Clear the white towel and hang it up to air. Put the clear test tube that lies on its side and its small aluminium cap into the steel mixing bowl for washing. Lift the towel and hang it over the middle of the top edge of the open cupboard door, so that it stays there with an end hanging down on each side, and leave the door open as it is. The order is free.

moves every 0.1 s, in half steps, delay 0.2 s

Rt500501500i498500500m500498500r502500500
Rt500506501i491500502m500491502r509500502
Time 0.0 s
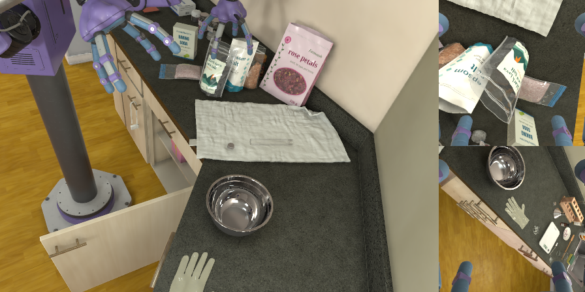C546 R460615424560575471479480404195t500390679i609500679m500609679r391500679 L520663555500600500461500408196t500610679i610500679m500390679r390500679

Rt500530508i481500505m500481505r519500505
Rt500530508i481500505m500481505r519500505
Rt500530506i481500504m500481504r519500504
Rt500520502i481500503m500481503r519500503
Rt500514500i481500502m500481502r519500502
Rt500510499i481500501m500481501r519500501
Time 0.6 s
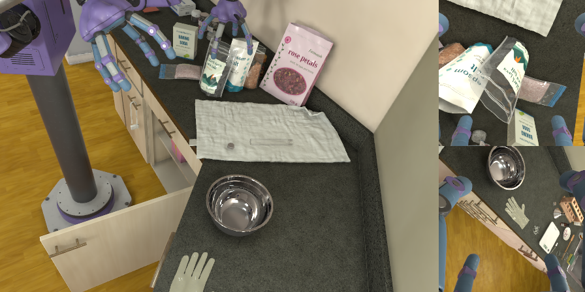C546 R460615424560575471479480404148t500422687i589500684m500589684r411500684 L520663555500600500461500408196t500610679i610500679m500390679r390500679

Rt500508498i481500500m500481500r519500500
Rt500509497i481500499m500481499r519500499
Rt500511496i481500498m500481498r519500498
Rt500511495i481500497m500481497r519500497
Rt500511495i481500496m500481496r519500496
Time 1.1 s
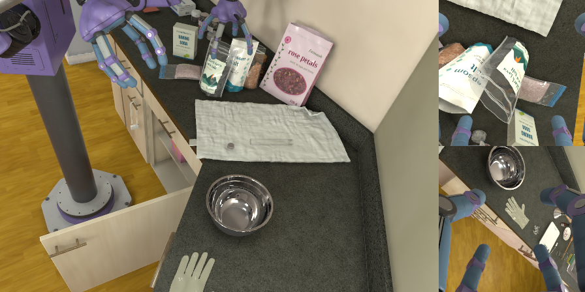C546 R460615424560575471479480404100t500441686i561500686m500561686r439500686 L520663555500600500461500408196t500610679i610500679m500390679r390500679

Ri484500495m500482495r516500495
R507506503504498502500i489500496m500482494r511500496 L501498509
R517516507511496505500m500483493 L506494523503500501500
R530530516519494506500m500483492 L510486542503498501500
R542540522527492508500m500484492 L513478557503498501500
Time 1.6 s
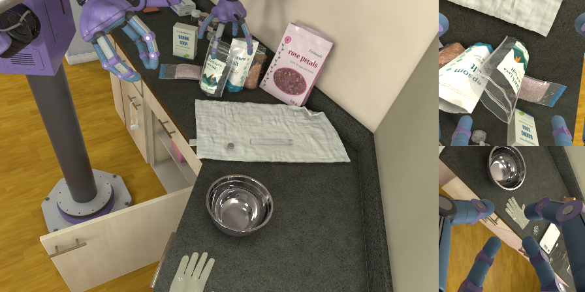C546 R461616424560575472480480404058t500455679i535500680m500533680r465500680 L520663556500600500461500408196t500610679i610500679m500390679r390500679

R549546525534492511500m500484491 L513474564503498501500
R551548525536492509500m500485490 L511474568504496502500
R553550527536492507500m500485490 L511472568
R553552527536492507500m500486489 L509472566503496501500
R551552528536492507500m500487488 L507476559
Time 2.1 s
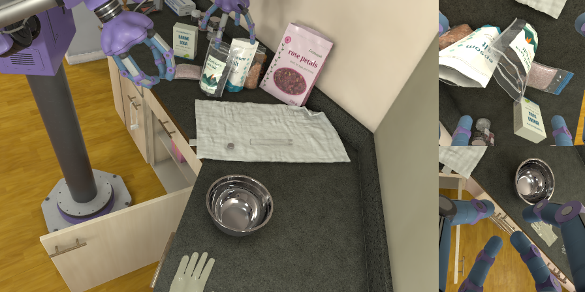C546 R471626430554584496487503401033t500455679i533500679m500508667r467500679 L523658570499600503462502407196t500610679i610500679m500390679r390500679

R551552528537494504500m500488488 L503482547
R551554525538494503500m500488487 L502490528
R550554526538494503500m500489487
R550554526537496501500m500490486 L498498501501498502500
R548556527537498497500m500491486
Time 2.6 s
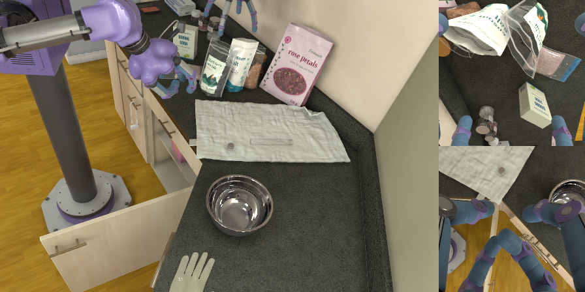C546 R485641439549583527492535407013t500456679i533500679m500488650r467500679 L524652584499600504464503407196t500610679i610500679m500390679r390500679

R547556526537500494500m500492486 L500500500500500500500
R544556525539502493500m500493487
R543556526538504491500m500496489
R538556527536508489500m500498492
R534554525533510487500m500500494
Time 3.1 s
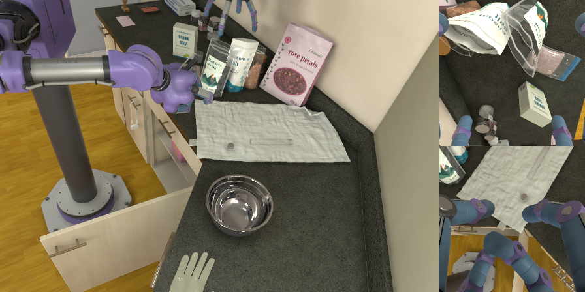C546 R497655447550568554494565424000t500456679i533500679m500475629r467500679 L524652584498600504464504407196t500610679i610500679m500390679r390500679

R531552524531514486500m500500494
R526550523530518484500m500501494
R519548521529520485500m500501494
R515546519527524486500
R511542519523526487500
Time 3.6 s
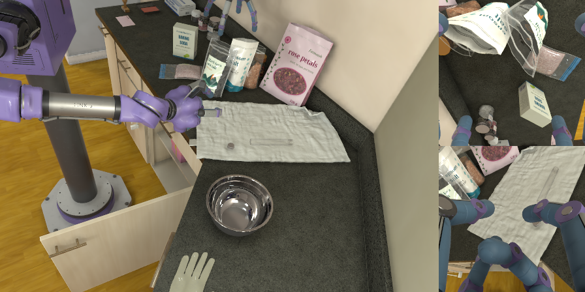C546 R506668453562544565496585447000t500456679i533500679m500473618r467500679 L524652584498600504464503407196t500610679i610500679m500390679r390500679

R506536515519526489500m500500499
R502530513517526493500
R498528511514526495500
R495530511513528498500
R494532509514532500500
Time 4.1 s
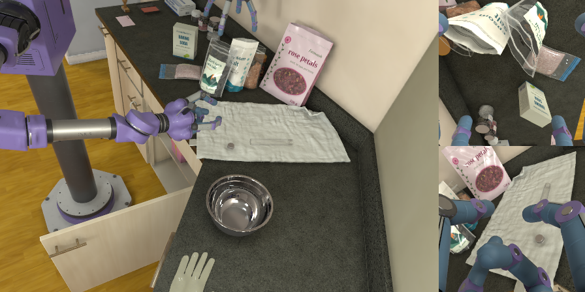C546 R509678457580524556495594467000t500456679i533500679m500474614r467500679 L524652584498600504464503407196t500610679i610500679m500390679r390500679

R495532511514532503500
R499534513512528506500
R503538518511528512500
R501544526513528518500
R503544532509524520500
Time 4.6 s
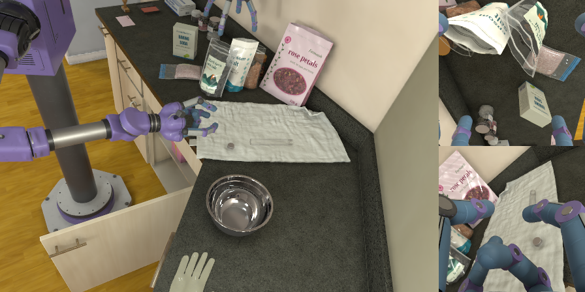C546 R509684458591518537489597480000t500456679i533500679m500474614r467500679 L524652584498600504464503407196t500610679i610500679m500390679r390500679

R510540529508520522500
R517536525506518523500
R521536524503516525500
R523538526502514528500
R525540529502514530500
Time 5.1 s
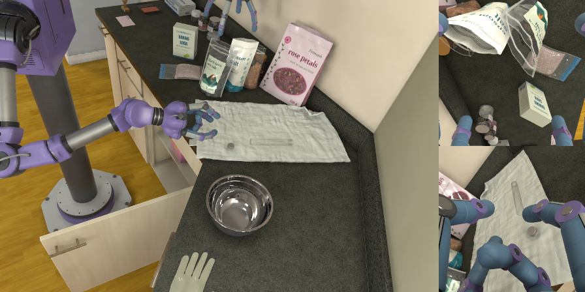C546 R511695463593531520470595491000t500456679i533500679m500474614r467500679 L524652584498600504464503407196t500610679i610500679m500390679r390500679

R528542529499514534500
R529540531498512536500
R529538528498512536500
R527536528496514537500
R525534529493514536500
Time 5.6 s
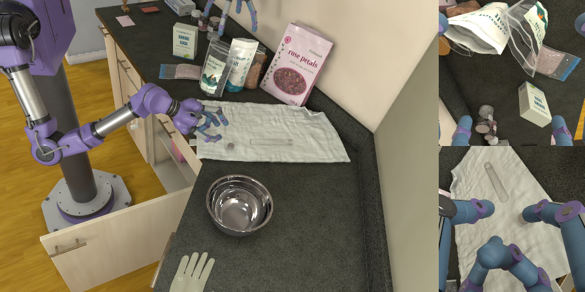C546 R518706470582556510444583497000t500456679i533500679m500474614r467500679 L524652584498600504464503407196t500610679i610500679m500390679r390500679

R520528525494510531500
R513520518494508523500
R507510510496504515500
hold
hold
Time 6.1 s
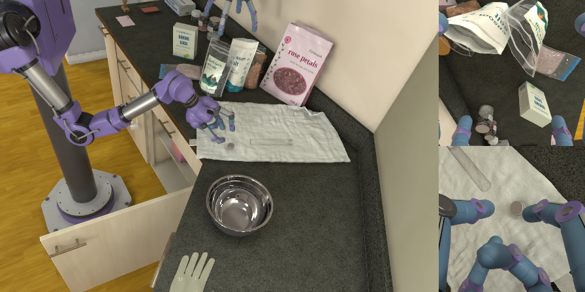C546 R523715477563578500422563501000t500456679i533500679m500474614r467500679 L524652584498600504464503407196t500610679i610500679m500390679r390500679

hold
hold
R517512496
R532526493
R541536489
R541538489
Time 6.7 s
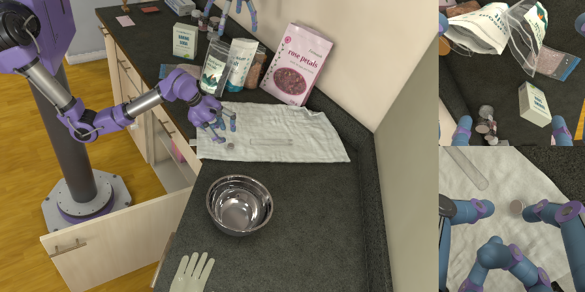C546 R524716477561579499421561501000t500456679i533500679m500474614r467500679 L524652584498600504464503407196t500610679i610500679m500390679r390500679

R529538492
R515534497
R504528499
R500520500
hold
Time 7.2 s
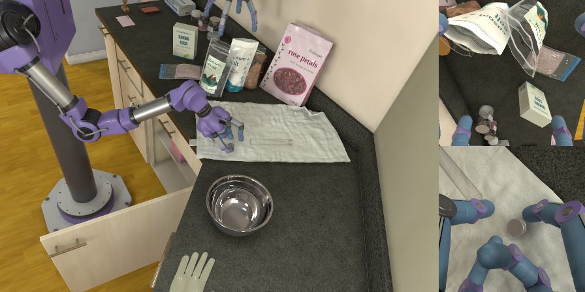C546 R532726475561579499421561501000t500456679i533500679m500474614r467500679 L524652584498600504464503407196t500610679i610500679m500390679r390500679

R500504500
hold
hold
Ri492500501r508500501
hold
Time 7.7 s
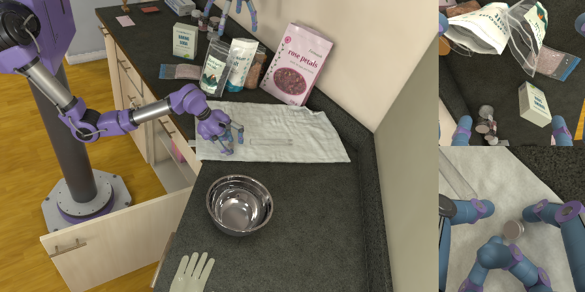C546 R533728475562579499421562501000t500456679i533500679m500474614r467500679 L524652584498600504464503407196t500610679i610500679m500390679r390500679

Ri492500501r508500501
Ri491500500r509500500
Ri491500499r509500499
Rr507500498
Ri492501497r509501496
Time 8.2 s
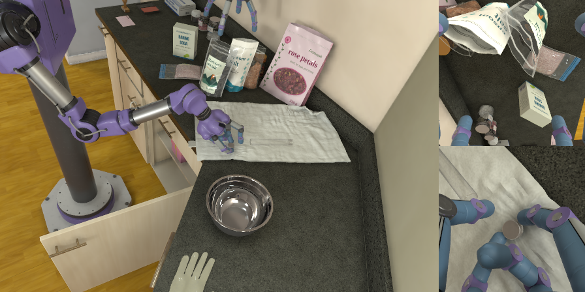C546 R533728475562579499421562501000t500456679i523499681m500474614r477500681 L524652584498600504464503407196t500610679i610500679m500390679r390500679

Ri488502494r514501493
Ri485503492r517501491
Ri483503491r517501491
Ri483503491
hold
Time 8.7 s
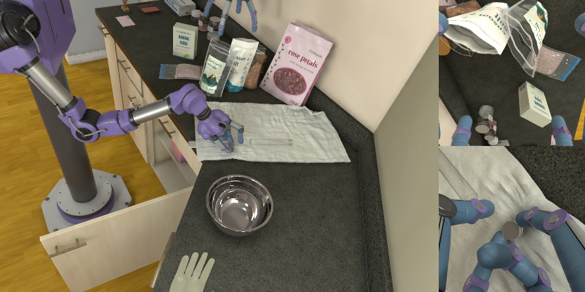C546 R533728475562579499421562501000t500456679i521500680m500474614r478500681 L524652584498600504464503407196t500610679i610500679m500390679r390500679

hold
R500488500
R500472500
R500450493
R501436484
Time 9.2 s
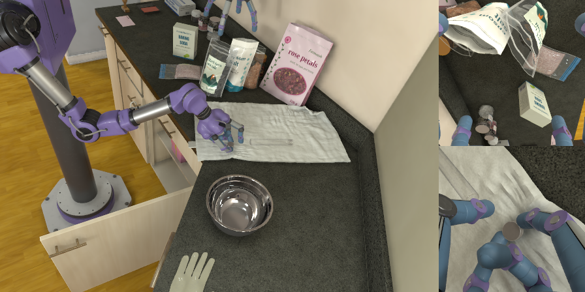C546 R533727475562579499421562501000t500456679i520503680m500474614r478500681 L524652584498600504464503407196t500610679i610500679m500390679r390500679

R503422473500502500500
R502420464
R502430467
R501450473
R501472484
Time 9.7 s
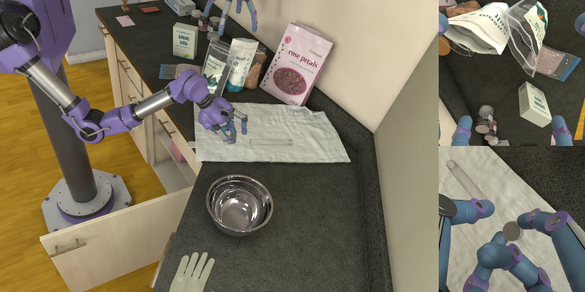C546 R533708469562579499421562501000t500456679i520503680m500474614r478500681 L524652584498600504464503407196t500610679i610500679m500390679r390500679

hold
hold
hold
hold
R502494482502504503500
R503486459503508508500
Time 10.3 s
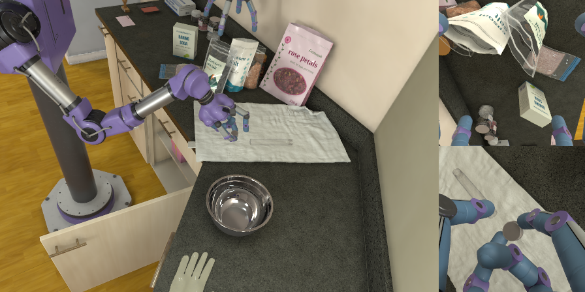C546 R533703466562579499421562501000t500456679i520503680m500474614r478500681 L524652584498600504464503407196t500610679i610500679m500390679r390500679

R505476433504512512500
R505470416504514517500
R506464403504516519500
R506464399504518519500
R504470397504518519500
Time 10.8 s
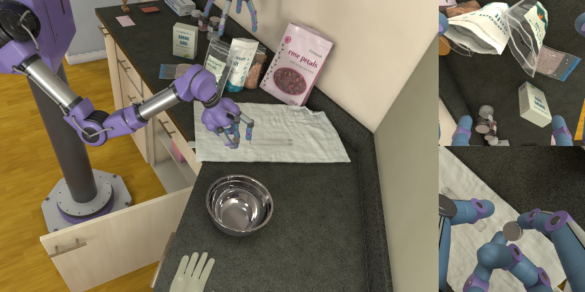C546 R534698451553585496416553511000t500456679i520503680m500474614r478500681 L524652584498600504464503407196t500610679i610500679m500390679r390500679

R503478396504518519500
R504488393503518518500
R501496392501518516500
R498502392501518516500
R499508396503516515500
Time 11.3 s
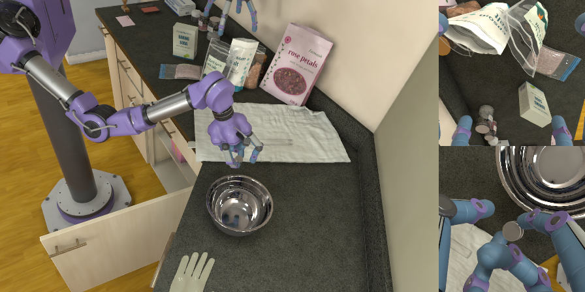C546 R534693422536593492411537527000t500456679i520503680m500474614r478500681 L524652584498600504464503407196t500610679i610500679m500390679r390500679

R501520410502514513500
R501532424500510510500
R504548449499506506500
R507564468499504503500
R510574483
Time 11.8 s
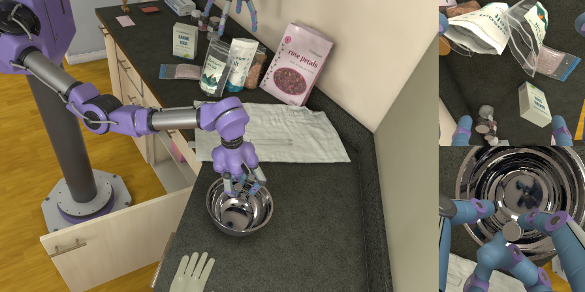C546 R534698398523597491411524539000t500456679i520503680m500474614r478500681 L524652584498600504464503407196t500610679i610500679m500390679r390500679

R510578493
R509578496
R508572497
R506558498
R503548501
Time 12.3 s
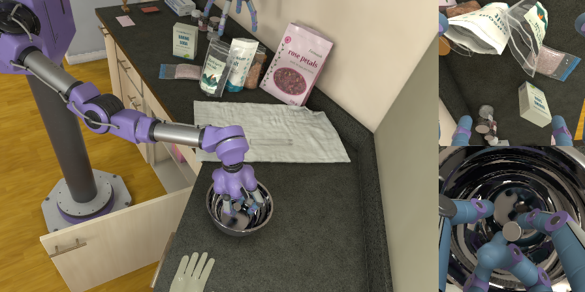C546 R535717394521597491411523540000t500456679i520503680m500474614r478500681 L524652584498600504464503407196t500610679i610500679m500390679r390500679

R502534499
R500522500
R500510500
hold
hold
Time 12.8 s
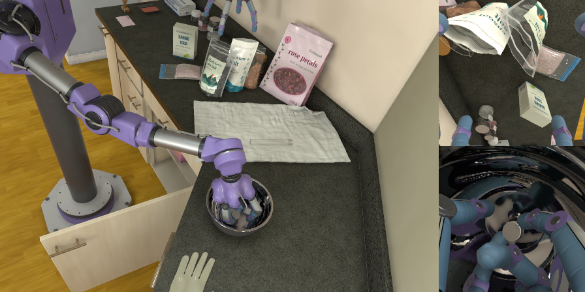C546 R536727394522597491411524540000t500456679i520503680m500474614r478500681 L524652584498600504464503407196t500610679i610500679m500390679r390500679

hold
Ri508500500r492500500
hold
Rr492500500
Ri508499500r491500500
Ri506498500r496500500
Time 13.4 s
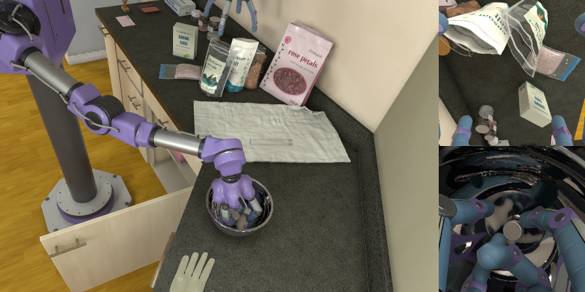C546 R536727394522597491411524540000t500456679i525503680m500474614r473500680 L524652584498600504464503407196t500610679i610500679m500390679r390500679

Ri504497500r498500499
Ri502498500
hold
hold
R500482500
R498460501
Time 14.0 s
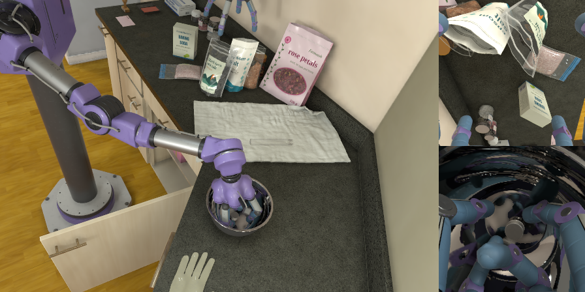C546 R536727394522597491411524540000t500456679i532501679m500474614r468500679 L524652584498600504464503407196t500610679i610500679m500390679r390500679

R496436501
R495422503
R495410503
R497406507
R501416516499498498500
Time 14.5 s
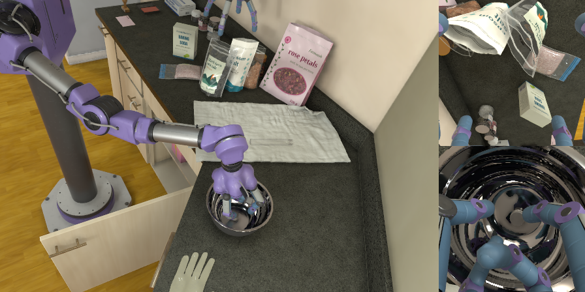C546 R535712395523597490412524540000t500456679i532501679m500474614r468500679 L524652584498600504464503407196t500610679i610500679m500390679r390500679

R508430533499494496500
R515454557499488491500
R526474577498484487500
R533492594497480485500
R535496600497480482500
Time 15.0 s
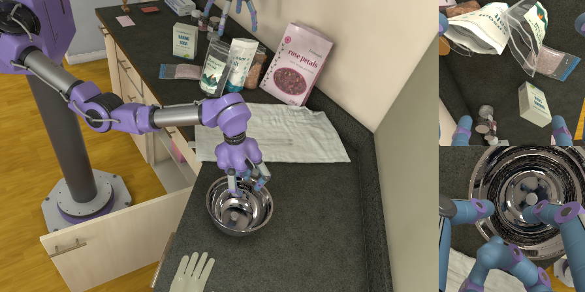C546 R538694404528595491411530534000t500456679i532501679m500474614r468500679 L524652584498600504464503407196t500610679i610500679m500390679r390500679

R536500601497480482500
R536504601497480482500
R535514600499480484500
R533524597499482484500
R530534593498484487500
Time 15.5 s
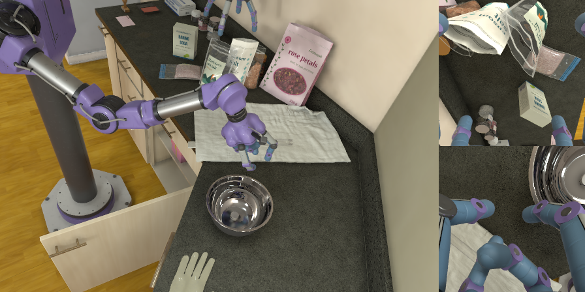C546 R548694431544589494412545517000t500456679i532501679m500474614r468500679 L524652584498600504464503407196t500610679i610500679m500390679r390500679

R530542593499486488500
R529548592499488488500
R528548590498488487500
R528548590498488487500
R528548590499488488500
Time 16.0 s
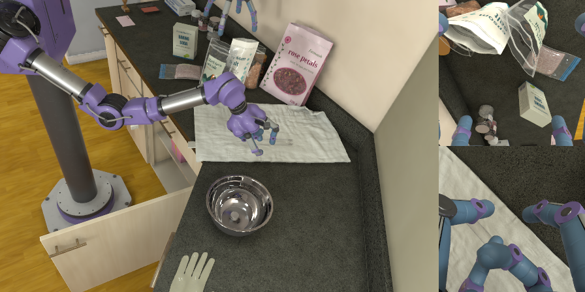C546 R556704456555584500416554504000t500456679i532501679m500474614r468500679 L524652584498600504464503407196t500610679i610500679m500390679r390500679

R526548587499488488500
R524544581498488489500
R520534564499490491500
R515522546500494493500
R506512523
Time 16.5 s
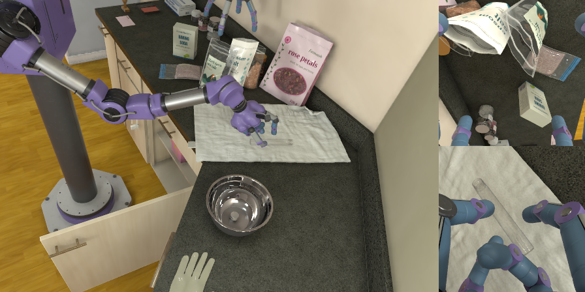C546 R564716479562578505422562494000t500456679i532501679m500474614r468500679 L524652584498600504464503407196t500610679i610500679m500390679r390500679

hold
hold
hold
hold
R503512501
R503524501
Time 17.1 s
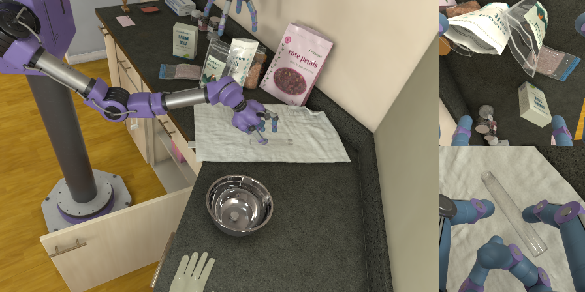C546 R565718483564577506424564493000t500456679i532501679m500474614r468500679 L524652584498600504464503407196t500610679i610500679m500390679r390500679

R504534499
R504536499
R506534501
R504528502
R503516501
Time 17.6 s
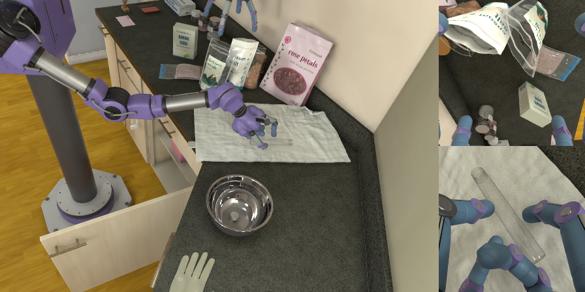C546 R566725483564577506423564493000t500456679i532501679m500474614r468500679 L524652584498600504464503407196t500610679i610500679m500390679r390500679

hold
hold
hold
Ri492499501r508500501
hold
Ri492500500r508500500
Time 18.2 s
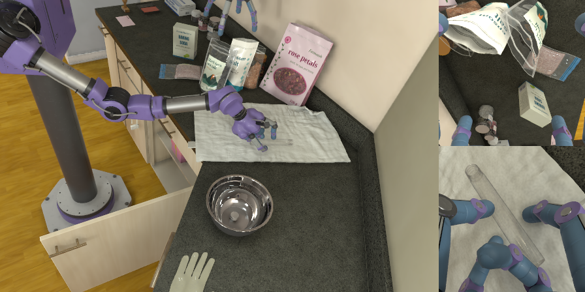C546 R567728483564577506424564493000t500456679i532501679m500474614r468500679 L524652584498600504464503407196t500610679i610500679m500390679r390500679

Ri492500500r508500500
Ri491500499r509500499
Ri491500499r509500499
Ri492500498r509499498
Ri487500495r513499495
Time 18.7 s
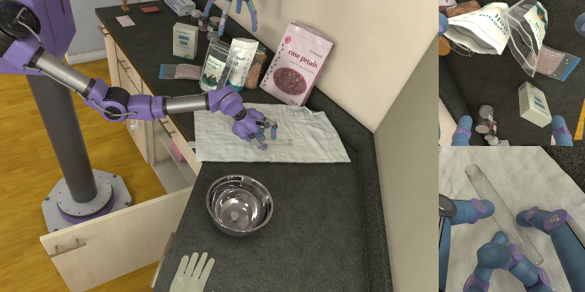C546 R567728483564577506424564493000t500456679i521500681m500474614r479500681 L524652584498600504464503407196t500610679i610500679m500390679r390500679

Ri484500493r515499493
Ri483500491r517499491
Ri483500491
Rr517500491
R500498500i483501491r517501491
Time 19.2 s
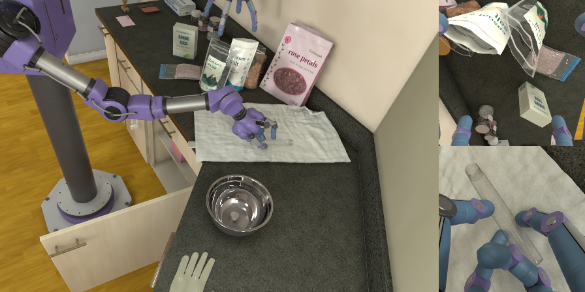C546 R566728483564577506424564493000t500456679i520500682m500474614r480499682 L524652584498600504464503407196t500610679i610500679m500390679r390500679

R500486500500498500500
R499470498
R497452492
R495438486
R492424474
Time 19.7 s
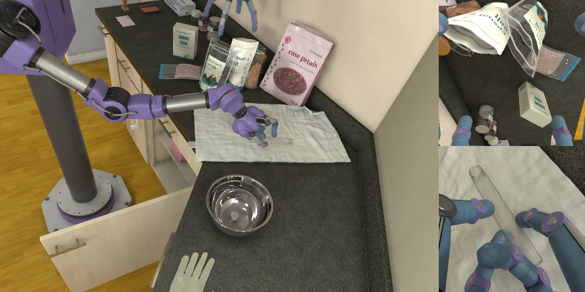C546 R566724483564577506424564492000t500456679i520501682m500474614r480500682 L524652584498600504464503407196t500610679i610500679m500390679r390500679

R489420466
R490430468
R493448476i493499497r506499497
R496474488i490498495r510499495
R499490496i488498494r512499494
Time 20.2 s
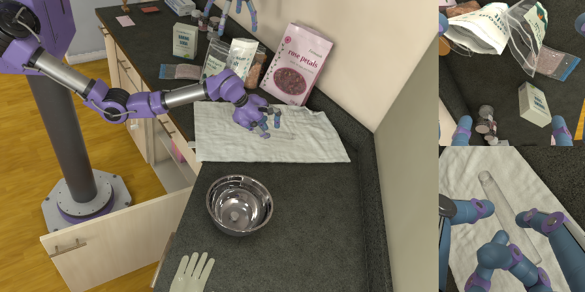C546 R564705476564577506424564492000t500456679i520501682m500474614r480500682 L524652584498600504464503407196t500610679i610500679m500390679r390500679

Ri486498493r515499492
Ri485499492r517500491
R499500498i483500491r517501491
R492494481500502500500
R483484461501506502500
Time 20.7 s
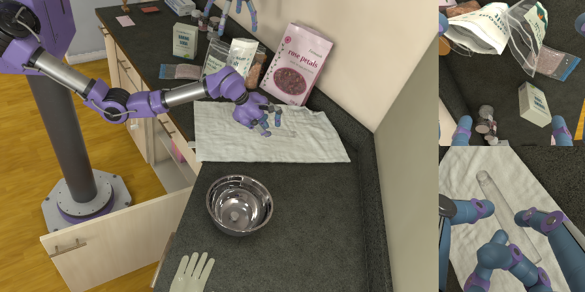C546 R564703475564577506424564492000t500456679i520499681m500474614r480499681 L524652584498600504464503407196t500610679i610500679m500390679r390500679

R472474439501510504500
R464468423502512506500
R459464412501514509500
R454462405501516509500
R456460404501516509500
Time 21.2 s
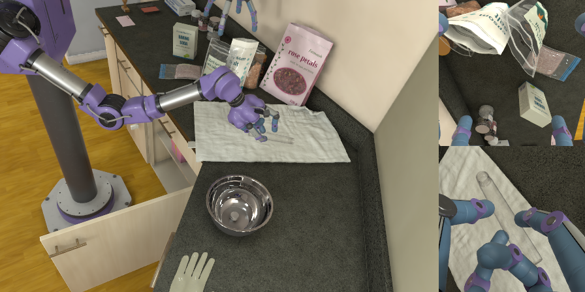C546 R557697460562579502421562499000t500456679i519499681m500474614r480500681 L524652584498600504464503407196t500610679i610500679m500390679r390500679

R456462404501516509500
R455468403501518509500
R455476403502520511500
R453488401501522512500
R455496400501522512500
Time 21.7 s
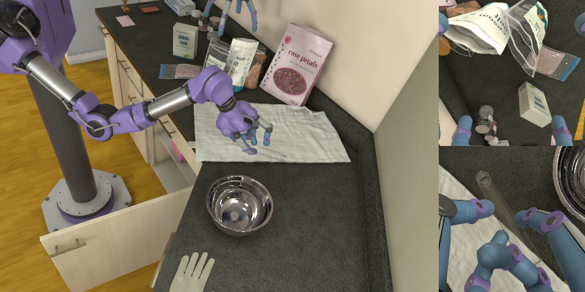C546 R544688434556583494418556512000t500456679i519499681m500474614r480500681 L524652584498600504464503407196t500610679i610500679m500390679r390500679

R453502401501524512500
R453506401502524513500
R460516414502520511500
R468528430501516509500
R478546454499510506500
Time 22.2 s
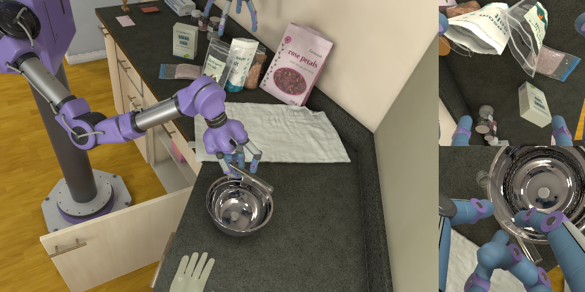C546 R532688408544588485417547530000t500456679i519499681m500474614r480500681 L524652584498600504464503407196t500610679i610500679m500390679r390500679

R486558473499506503500
R493566486
R498562494
R499552498
R500542500
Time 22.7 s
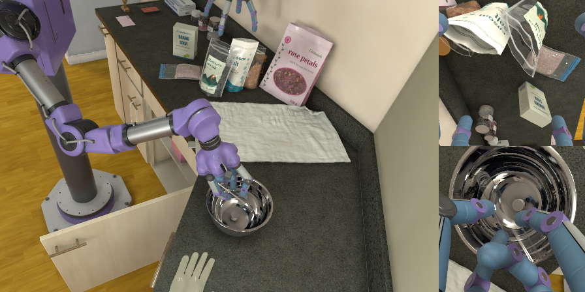C546 R527702398540590483418544536000t500456679i519499681m500474614r480500681 L524652584498600504464503407196t500610679i610500679m500390679r390500679

R500528500
R500520500
hold
hold
hold
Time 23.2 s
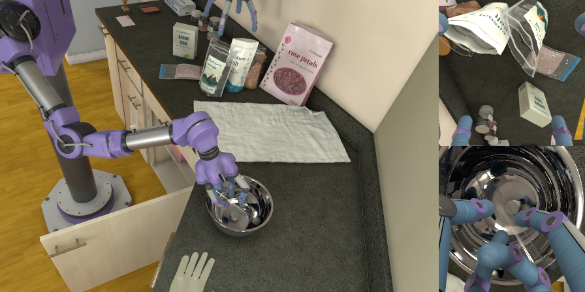C546 R527710398540590482418544536000t500456679i519499681m500474614r480500681 L524652584498600504464503407196t500610679i610500679m500390679r390500679

Ri508500501r492500501
hold
Ri508500500r492500500
Ri508500500r492500500
Ri508500500r492500500
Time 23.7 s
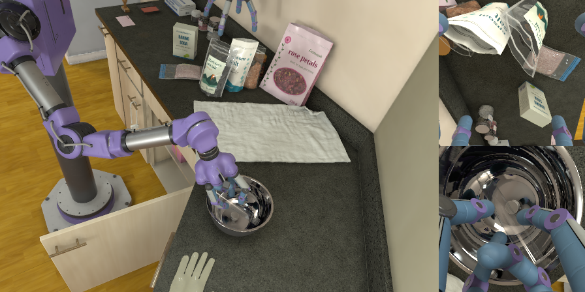C546 R527710398540590482418544536000t500456679i526499682m500474614r474500682 L524652584498600504464503407196t500610679i610500679m500390679r390500679

Ri508501500r492500500
Ri508501499r492500499
Ri508501499r492500499
Ri508500499r492500499
Ri508500499r492500499
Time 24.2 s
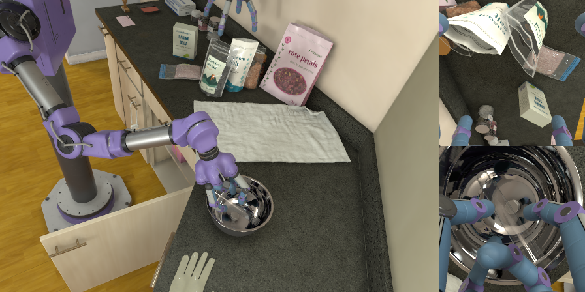C546 R527710398540590482418544536000t500456679i535500681m500474614r464500681 L524652584498600504464503407196t500610679i610500679m500390679r390500679

Ri508500499r492500499
Ri509500499r492500499
R498498501i506500499
R497480502
R495458503
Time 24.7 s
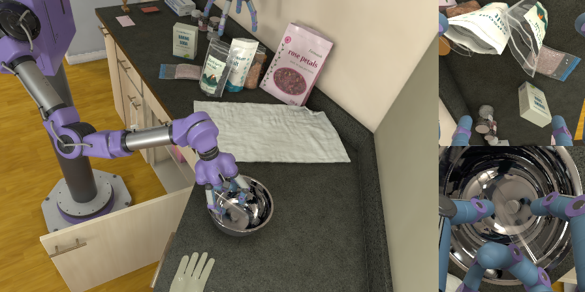C546 R527710398540590482418544536000t500456679i547500679m500474614r453500679 L524652584498600504464503407196t500610679i610500679m500390679r390500679

R494436509500498500500
R490430521500494500500
R489444547501486497500
R490464573501478494500
R490484592500472493500
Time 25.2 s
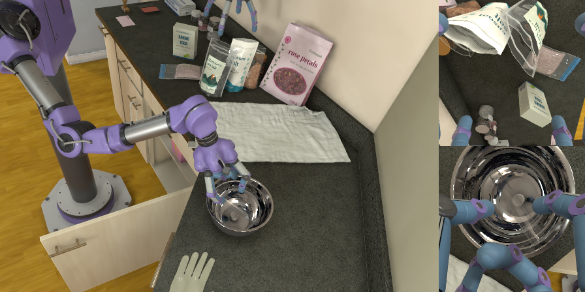C546 R525697402541589483417545533000t500455679i549500679m500474614r451500679 L524652584498600504464503407196t500610679i610500679m500390679r390500679

R490494604500468493500
R490498609502468492500
R490500609502468492500
R489508607502468492500
R488518606501472494500
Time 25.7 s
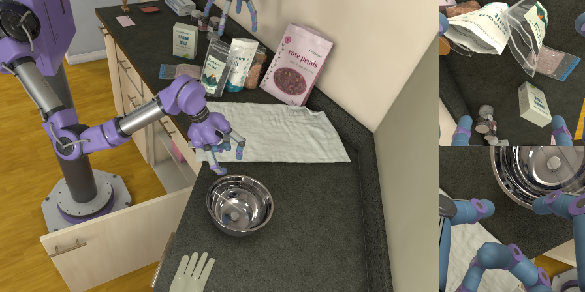C546 R523693428551586495415551511000t500455679i549500679m500474614r450500679 L524652584498600504464503407196t500610679i610500679m500390679r390500679

R488528603501476494500
R488538598502480496500
R487542597502482496500
R488542598502482496500
R488544598499482496500
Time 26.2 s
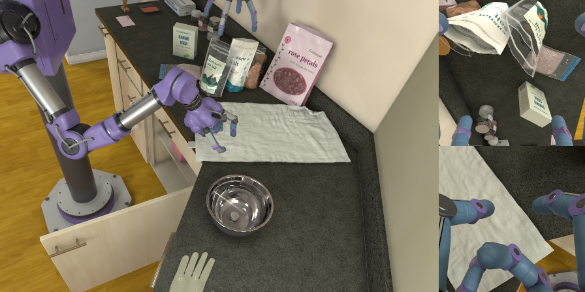C546 R520699456555583507417556492000t500455679i549500679m500474614r450500679 L524652584498600504464503407196t500610679i610500679m500390679r390500679

R487544597499484496500
R487544597502484496500
R487542597502484496500
R488542596499484496500
R488542591499484496500
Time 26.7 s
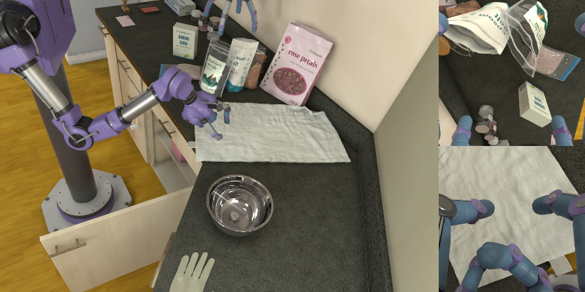C546 R516711482557581516422559479000t500455679i549500679m500474614r450500679 L524652584498600504464503407196t500610679i610500679m500390679r390500679

R490540570501488497500
R493538546501492497500
R495536525
R497536509
R501534502
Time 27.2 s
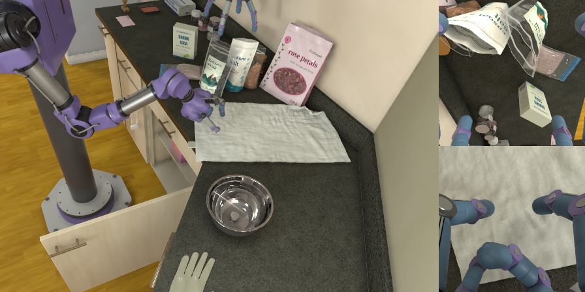C546 R514721501557579522427561471000t500455679i549500679m500474614r450500679 L524652584498600504464503407196t500610679i610500679m500390679r390500679

R500532500
R500526500
R499518498
R500510500
hold
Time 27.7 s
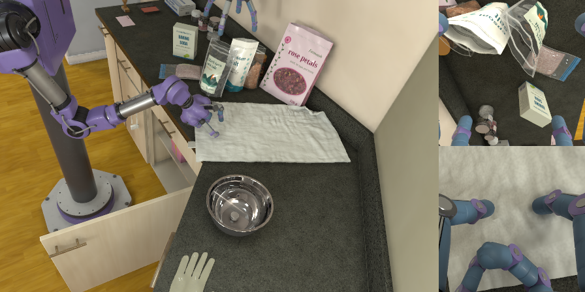C546 R514729502558579522427562471000t500455679i549499679m500474614r451499679 L524652584498600504464503407196t500610679i610500679m500390679r390500679

R500508500
hold
Ri492501502r509502501
Rr508502502
Ri492502502r508502502
Ri492503502r508502502
Ri492503501r508503501
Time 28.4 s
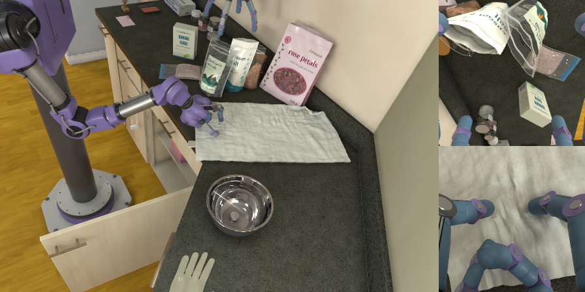C546 R514729501558578523427562471000t500455679i543497680m500474614r457497680 L524652584498600504464503407196t500610679i610500679m500390679r390500679

Ri492503501r508503501
Ri492503501r508503501
Ri492503501r508503501
Ri492503501r508503501
Ri491503500r509504500
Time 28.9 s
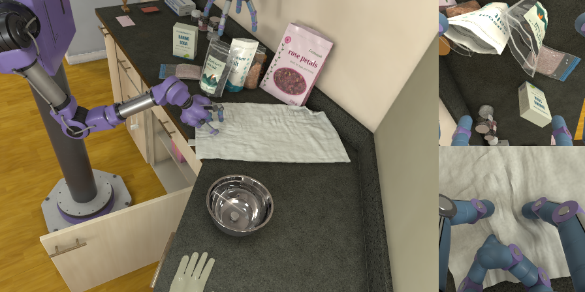C546 R514729501558578523427562471000t500456679i533497682m500474614r468496682 L524652584498600504464503407196t500610679i610500679m500390679r390500679

Ri489504498r511504498
Ri487504497r512504497
Ri487504496r513504496
Ri487504495r513503495
R500510500499498503500i486503494r513503495
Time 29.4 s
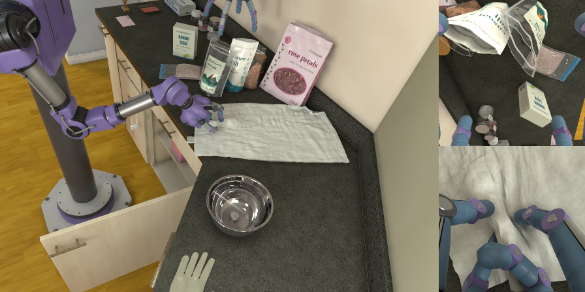C546 R514729501558578523427562471000t500456679i519496681m500474614r482497680 L524652584498600504464503407196t500610679i610500679m500390679r390500679

R499510498r510503496
R499510498
R499510498499500503500
R499502498
R499488498501500504500
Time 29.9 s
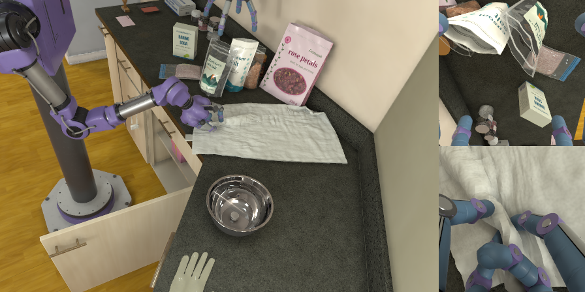C546 R514729501558578523427562471000t500456679i512497679m500474614r489497679 L524652584498600504464503407196t500610679i610500679m500390679r390500679

R500460500
R503422501504500502500r508501495
R502398499507500500500
R497392495509500499500
R487394492511500498500
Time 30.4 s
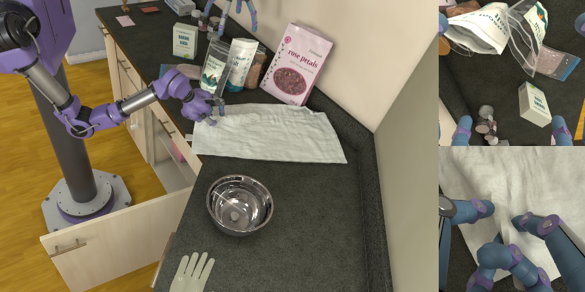C546 R514718502556579525426561472000t500456679i512500679m500474614r489500679 L524652584498600504464503407196t500610679i610500679m500390679r390500679

R479396490512502496500
R479416490511502498500
R488456494
hold
hold
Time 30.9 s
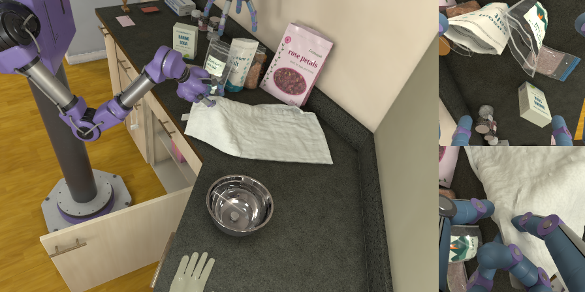C546 R510693500559575531428566479000t500456679i512500679m500474614r489500679 L524652584498600504464503407196t500610679i610500679m500390679r390500679

hold
R485460493504500499500
R468418486509502499500
R458400478509502496500
R456404479508502497500
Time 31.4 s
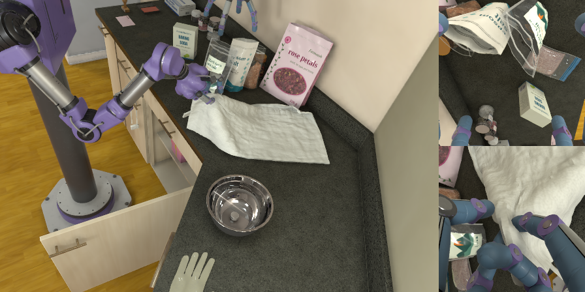C546 R508687499559574532428566480000t500456679i512500679m500474614r489500679 L524652584498600504464503407196t500610679i610500679m500390679r390500679

R456404479509502499500
R456404479510502500500
R455404477510502500500
R452406477508502502500
R449408475507502503500
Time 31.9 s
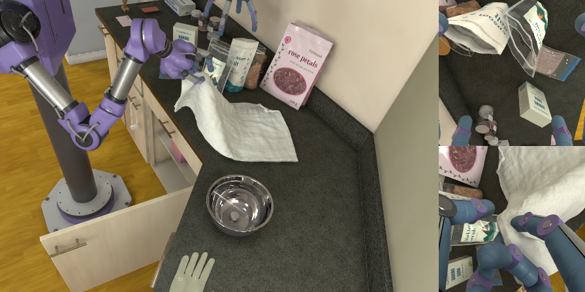C546 R496661493562570536429569488000t500456679i511500679m500474614r488500679 L524652584498600504464503407196t500610679i610500679m500390679r390500679

R446410474507504503500
R439416472506504505500
R432422469505506507500
R427428465503506508500
R425430465501506509500
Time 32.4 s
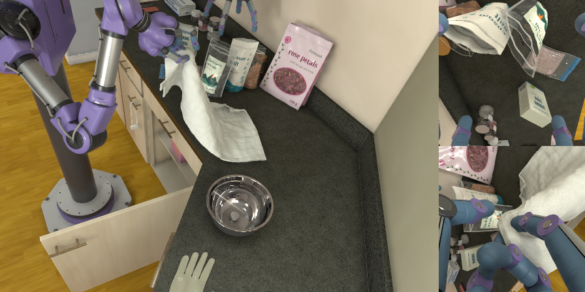C546 R481638486562569538427568494000t500456679i511500679m500474614r488501679 L524652584498600504464503407196t500610679i610500679m500390679r390500679

R422432461498508508500
R423434463500510507500
R424432467503510505500
R427426475508508504500
R432420489514506503500
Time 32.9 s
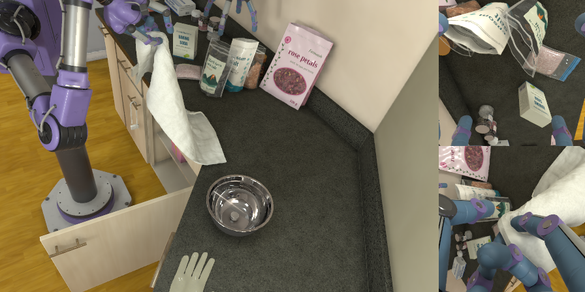C546 R461620477560572533423564501000t500456679i511499679m500474614r488501679 L524652584498600504464503407196t500610679i610500679m500390679r390500679

R438426502518506502500
R455478512516508509500
R476536519511510519500
R500578517505510528500
R511596512500506532500
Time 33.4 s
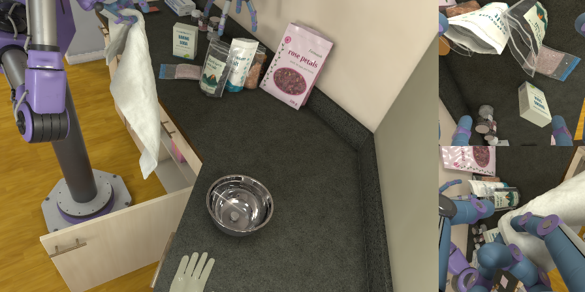C546 R446608476560571537421559514000t500456679i511499679m500474614r488501679 L524652584498600504464503407196t500610679i610500679m500390679r390500679

R512604504498504533500
R509606499498504533500
R502604496498504533500
R496604498499502534500
R489604498498502536500
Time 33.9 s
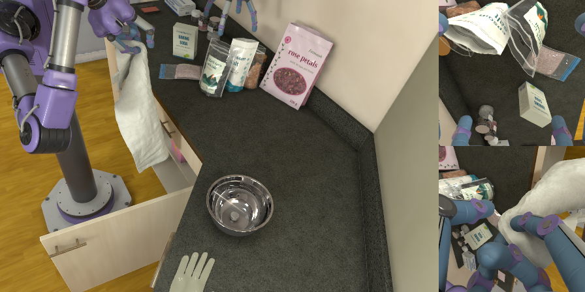C546 R447634478539585535408534519000t500456679i511499679m500474614r489501679 L524652584498600504464503407196t500610679i610500679m500390679r390500679

R482602498498502536500
R474600498497500534500
R469600494497502534500
R472602490494504531500
R475602485491506526500
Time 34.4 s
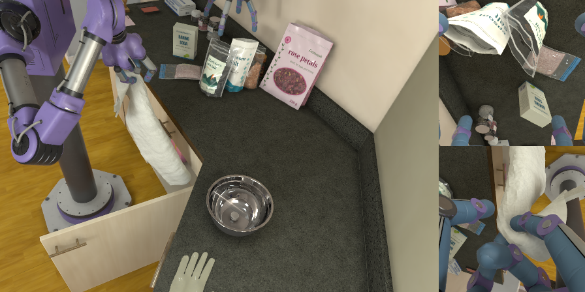C546 R442662478510594533402503520000t500456679i512499679m500474614r489501679 L524652584498600504464503407196t500610679i610500679m500390679r390500679

R480600478488510521500
R485598471485512517500
R489596464482514513500
R493596459480514509500
R493592451476516504500
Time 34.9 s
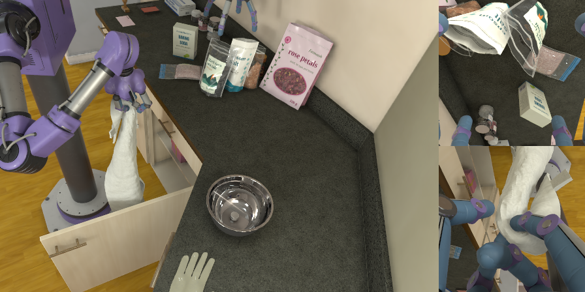C546 R436690473492597524405485529000t500456679i512498679m500474614r489501678 L524652584498600504464503407196t500610679i610500679m500390679r390500679

R497586446474516501500
R498578438471514496500
R502570433467512491500
R506556431465508488500
R508544431465506488500i491502495
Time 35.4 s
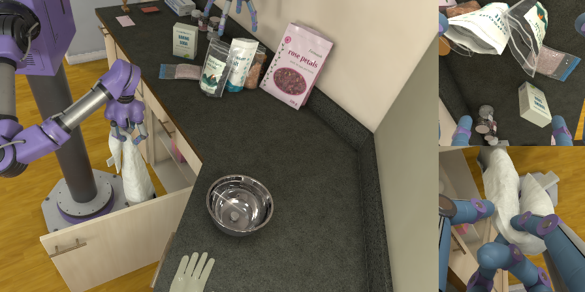C546 R435713458492600502411492545000t500456679i512498679m500474614r489501678 L524652584498600504464503407196t500610679i610500679m500390679r390500679

R510534430466506487500
R513528428465508485500
R521526422467510484500
R525532417470514484500
R530542414476516487500
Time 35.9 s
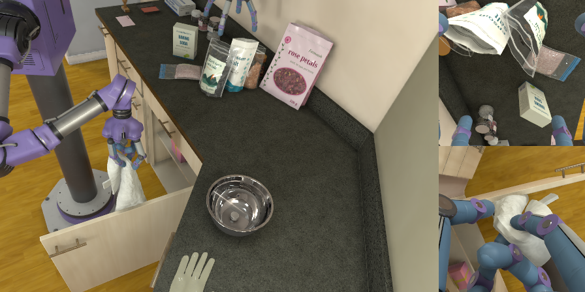C546 R438724438502596472415516550000t500456679i512498679m500474614r489502678 L524652584498600504464503407196t500610679i610500679m500390679r390500679

R531552418483518490500
R531564422493520490500
R532572430499518488500
R531576435504514488500
R529580443505512487500
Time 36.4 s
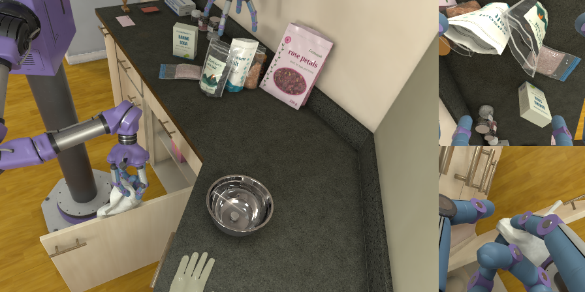C546 R446738415505590457426532559000t500456679i512498679m500474614r489502678 L524652584498600504464503407196t500610679i610500679m500390679r390500679

R526582450509508484500
R522584458513506484500
R519586465515504483500
R515590473515502483500
R509594482516500481500
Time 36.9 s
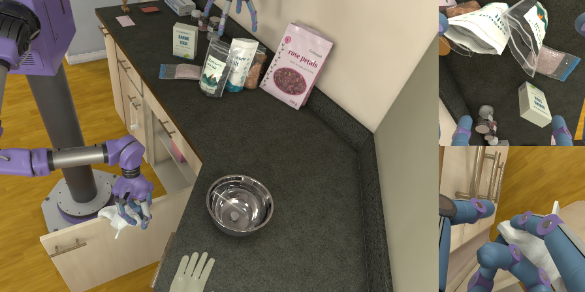C546 R453760401511592464435534568000t500456679i512498679m500474614r489502678 L524652584498600504464503407196t500610679i610500679m500390679r390500679

R502600489518500480500
R497604499520500479500
R491606508520498476500
R490604514519498475500
R487596514516498477500
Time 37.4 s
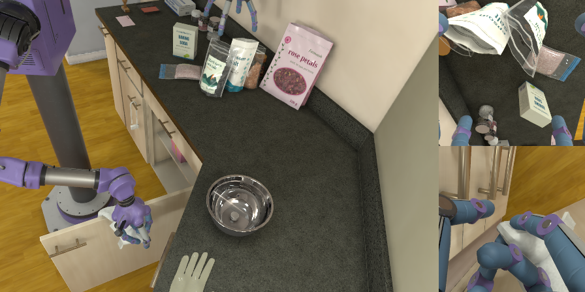C546 R454786398525594478441533573000t500456679i512498679m500474614r489502678 L524652584498600504464503407196t500610679i610500679m500390679r390500679

R492572510511498480500
R498548504506498484500
R501524502505500489500
hold
hold
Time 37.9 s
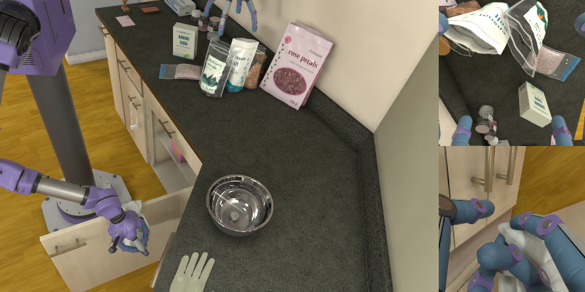C546 R453805400541590488444535575000t500456679i512498679m500474614r489502678 L524652584498600504464503407196t500610679i610500679m500390679r390500679

hold
hold
Ri500502499r499498499
Ri508502501r492498501
hold
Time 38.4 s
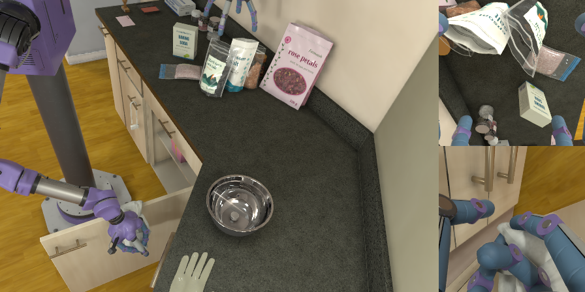C546 R453806400542590488445535576000t500456679i512498679m500474614r489502678 L524652584498600504464503407196t500610679i610500679m500390679r390500679

Ri508501501r492498501
Ri508500501r492499501
Ri508500500r492500500
Ri508500500r492500500
Ri508500500r492500500
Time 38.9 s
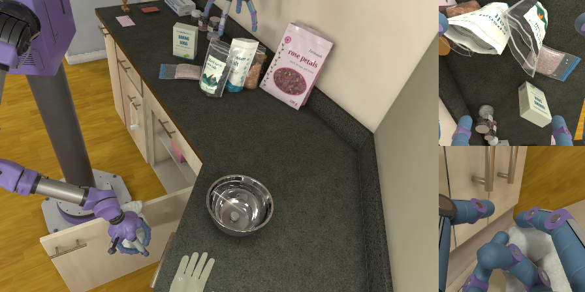C546 R453806400542590488445535576000t500456679i522500680m500474614r479500679 L524652584498600504464503407196t500610679i610500679m500390679r390500679

Ri508500500r492500500
Ri508500499r492500499
Ri508500499r492500499
Ri508500499r491500500
Ri510500500r489500501
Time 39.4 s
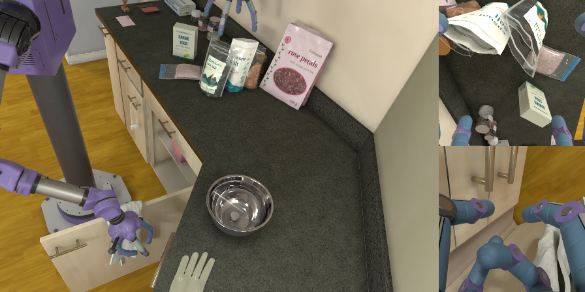C546 R453806400542590488445535576000t500456679i533500679m500474614r467500678 L524652584498600504464503407196t500610679i610500679m500390679r390500679

Ri511500501r489500501
R501494497498500501500t500497500m500521536
R496478491496502505500t500492499i510500500m500574564r491500500
R493456483491506508500t500493500i507500500m500566557
R490430475485508513500t500495500
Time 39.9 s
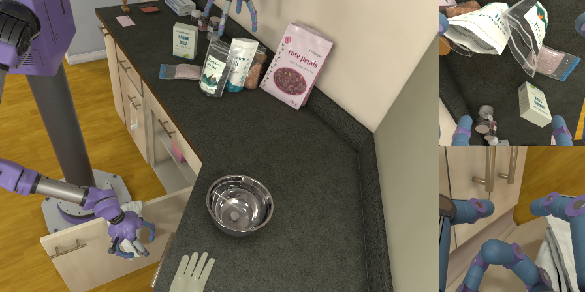C546 R453805400541590487445536576008t500454679i546500679m500481632r453500679 L524652584498600504464503407196t500610679i610500679m500390679r390500679

R490412471481510518500m500528508
R492404474476510519500
R495402479475510517500
R495406486474512515500
R498410489473512514500
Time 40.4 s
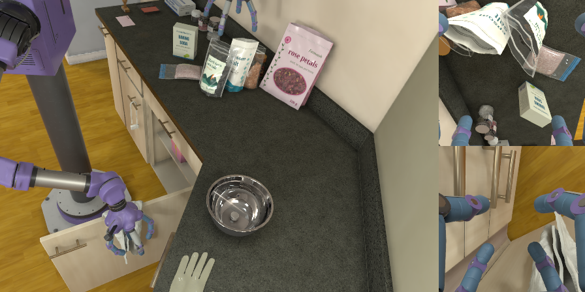C546 R450784393528591470446541574082t500448679i552500679m500549678r448500679 L524652584498600504464503407196t500610679i610500679m500390679r390500679

R500414493475510513500
R501422494478510510500
R499440496483512507500
R498460497489510505500
hold
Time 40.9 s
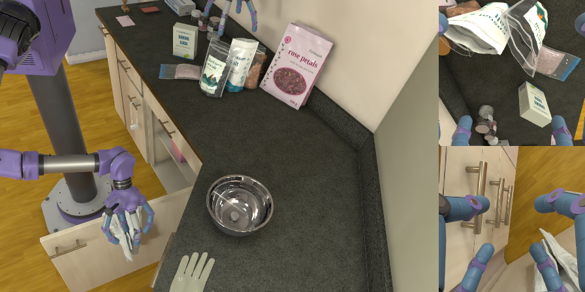C546 R449761390516585449449551569084t500448679i552500679m500551678r448500679 L524652584498600504464503407196t500610679i610500679m500390679r390500679

hold
R500500500
hold
hold
hold
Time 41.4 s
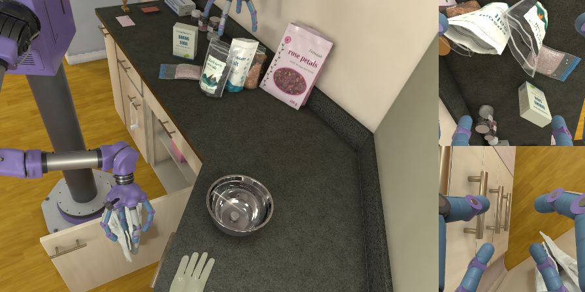C546 R449758390512583446450552569084t500448679i552500679m500551678r448500679 L524652584498600504464503407196t500610679i610500679m500390679r390500679

hold
hold
hold
hold
hold
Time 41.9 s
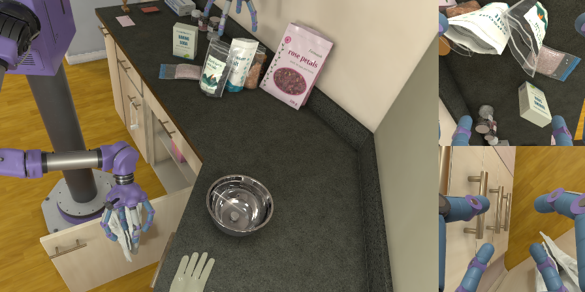C546 R449758390512583446450552569084t500448679i552500679m500551678r448500679 L524652584498600504464503407196t500610679i610500679m500390679r390500679

hold
hold
hold
hold
hold
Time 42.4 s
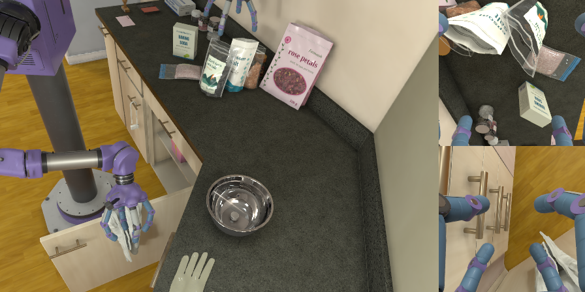C546 R449758390512583446450552569084t500448679i552500679m500551678r448500679 L524652584498600504464503407196t500610679i610500679m500390679r390500679

done
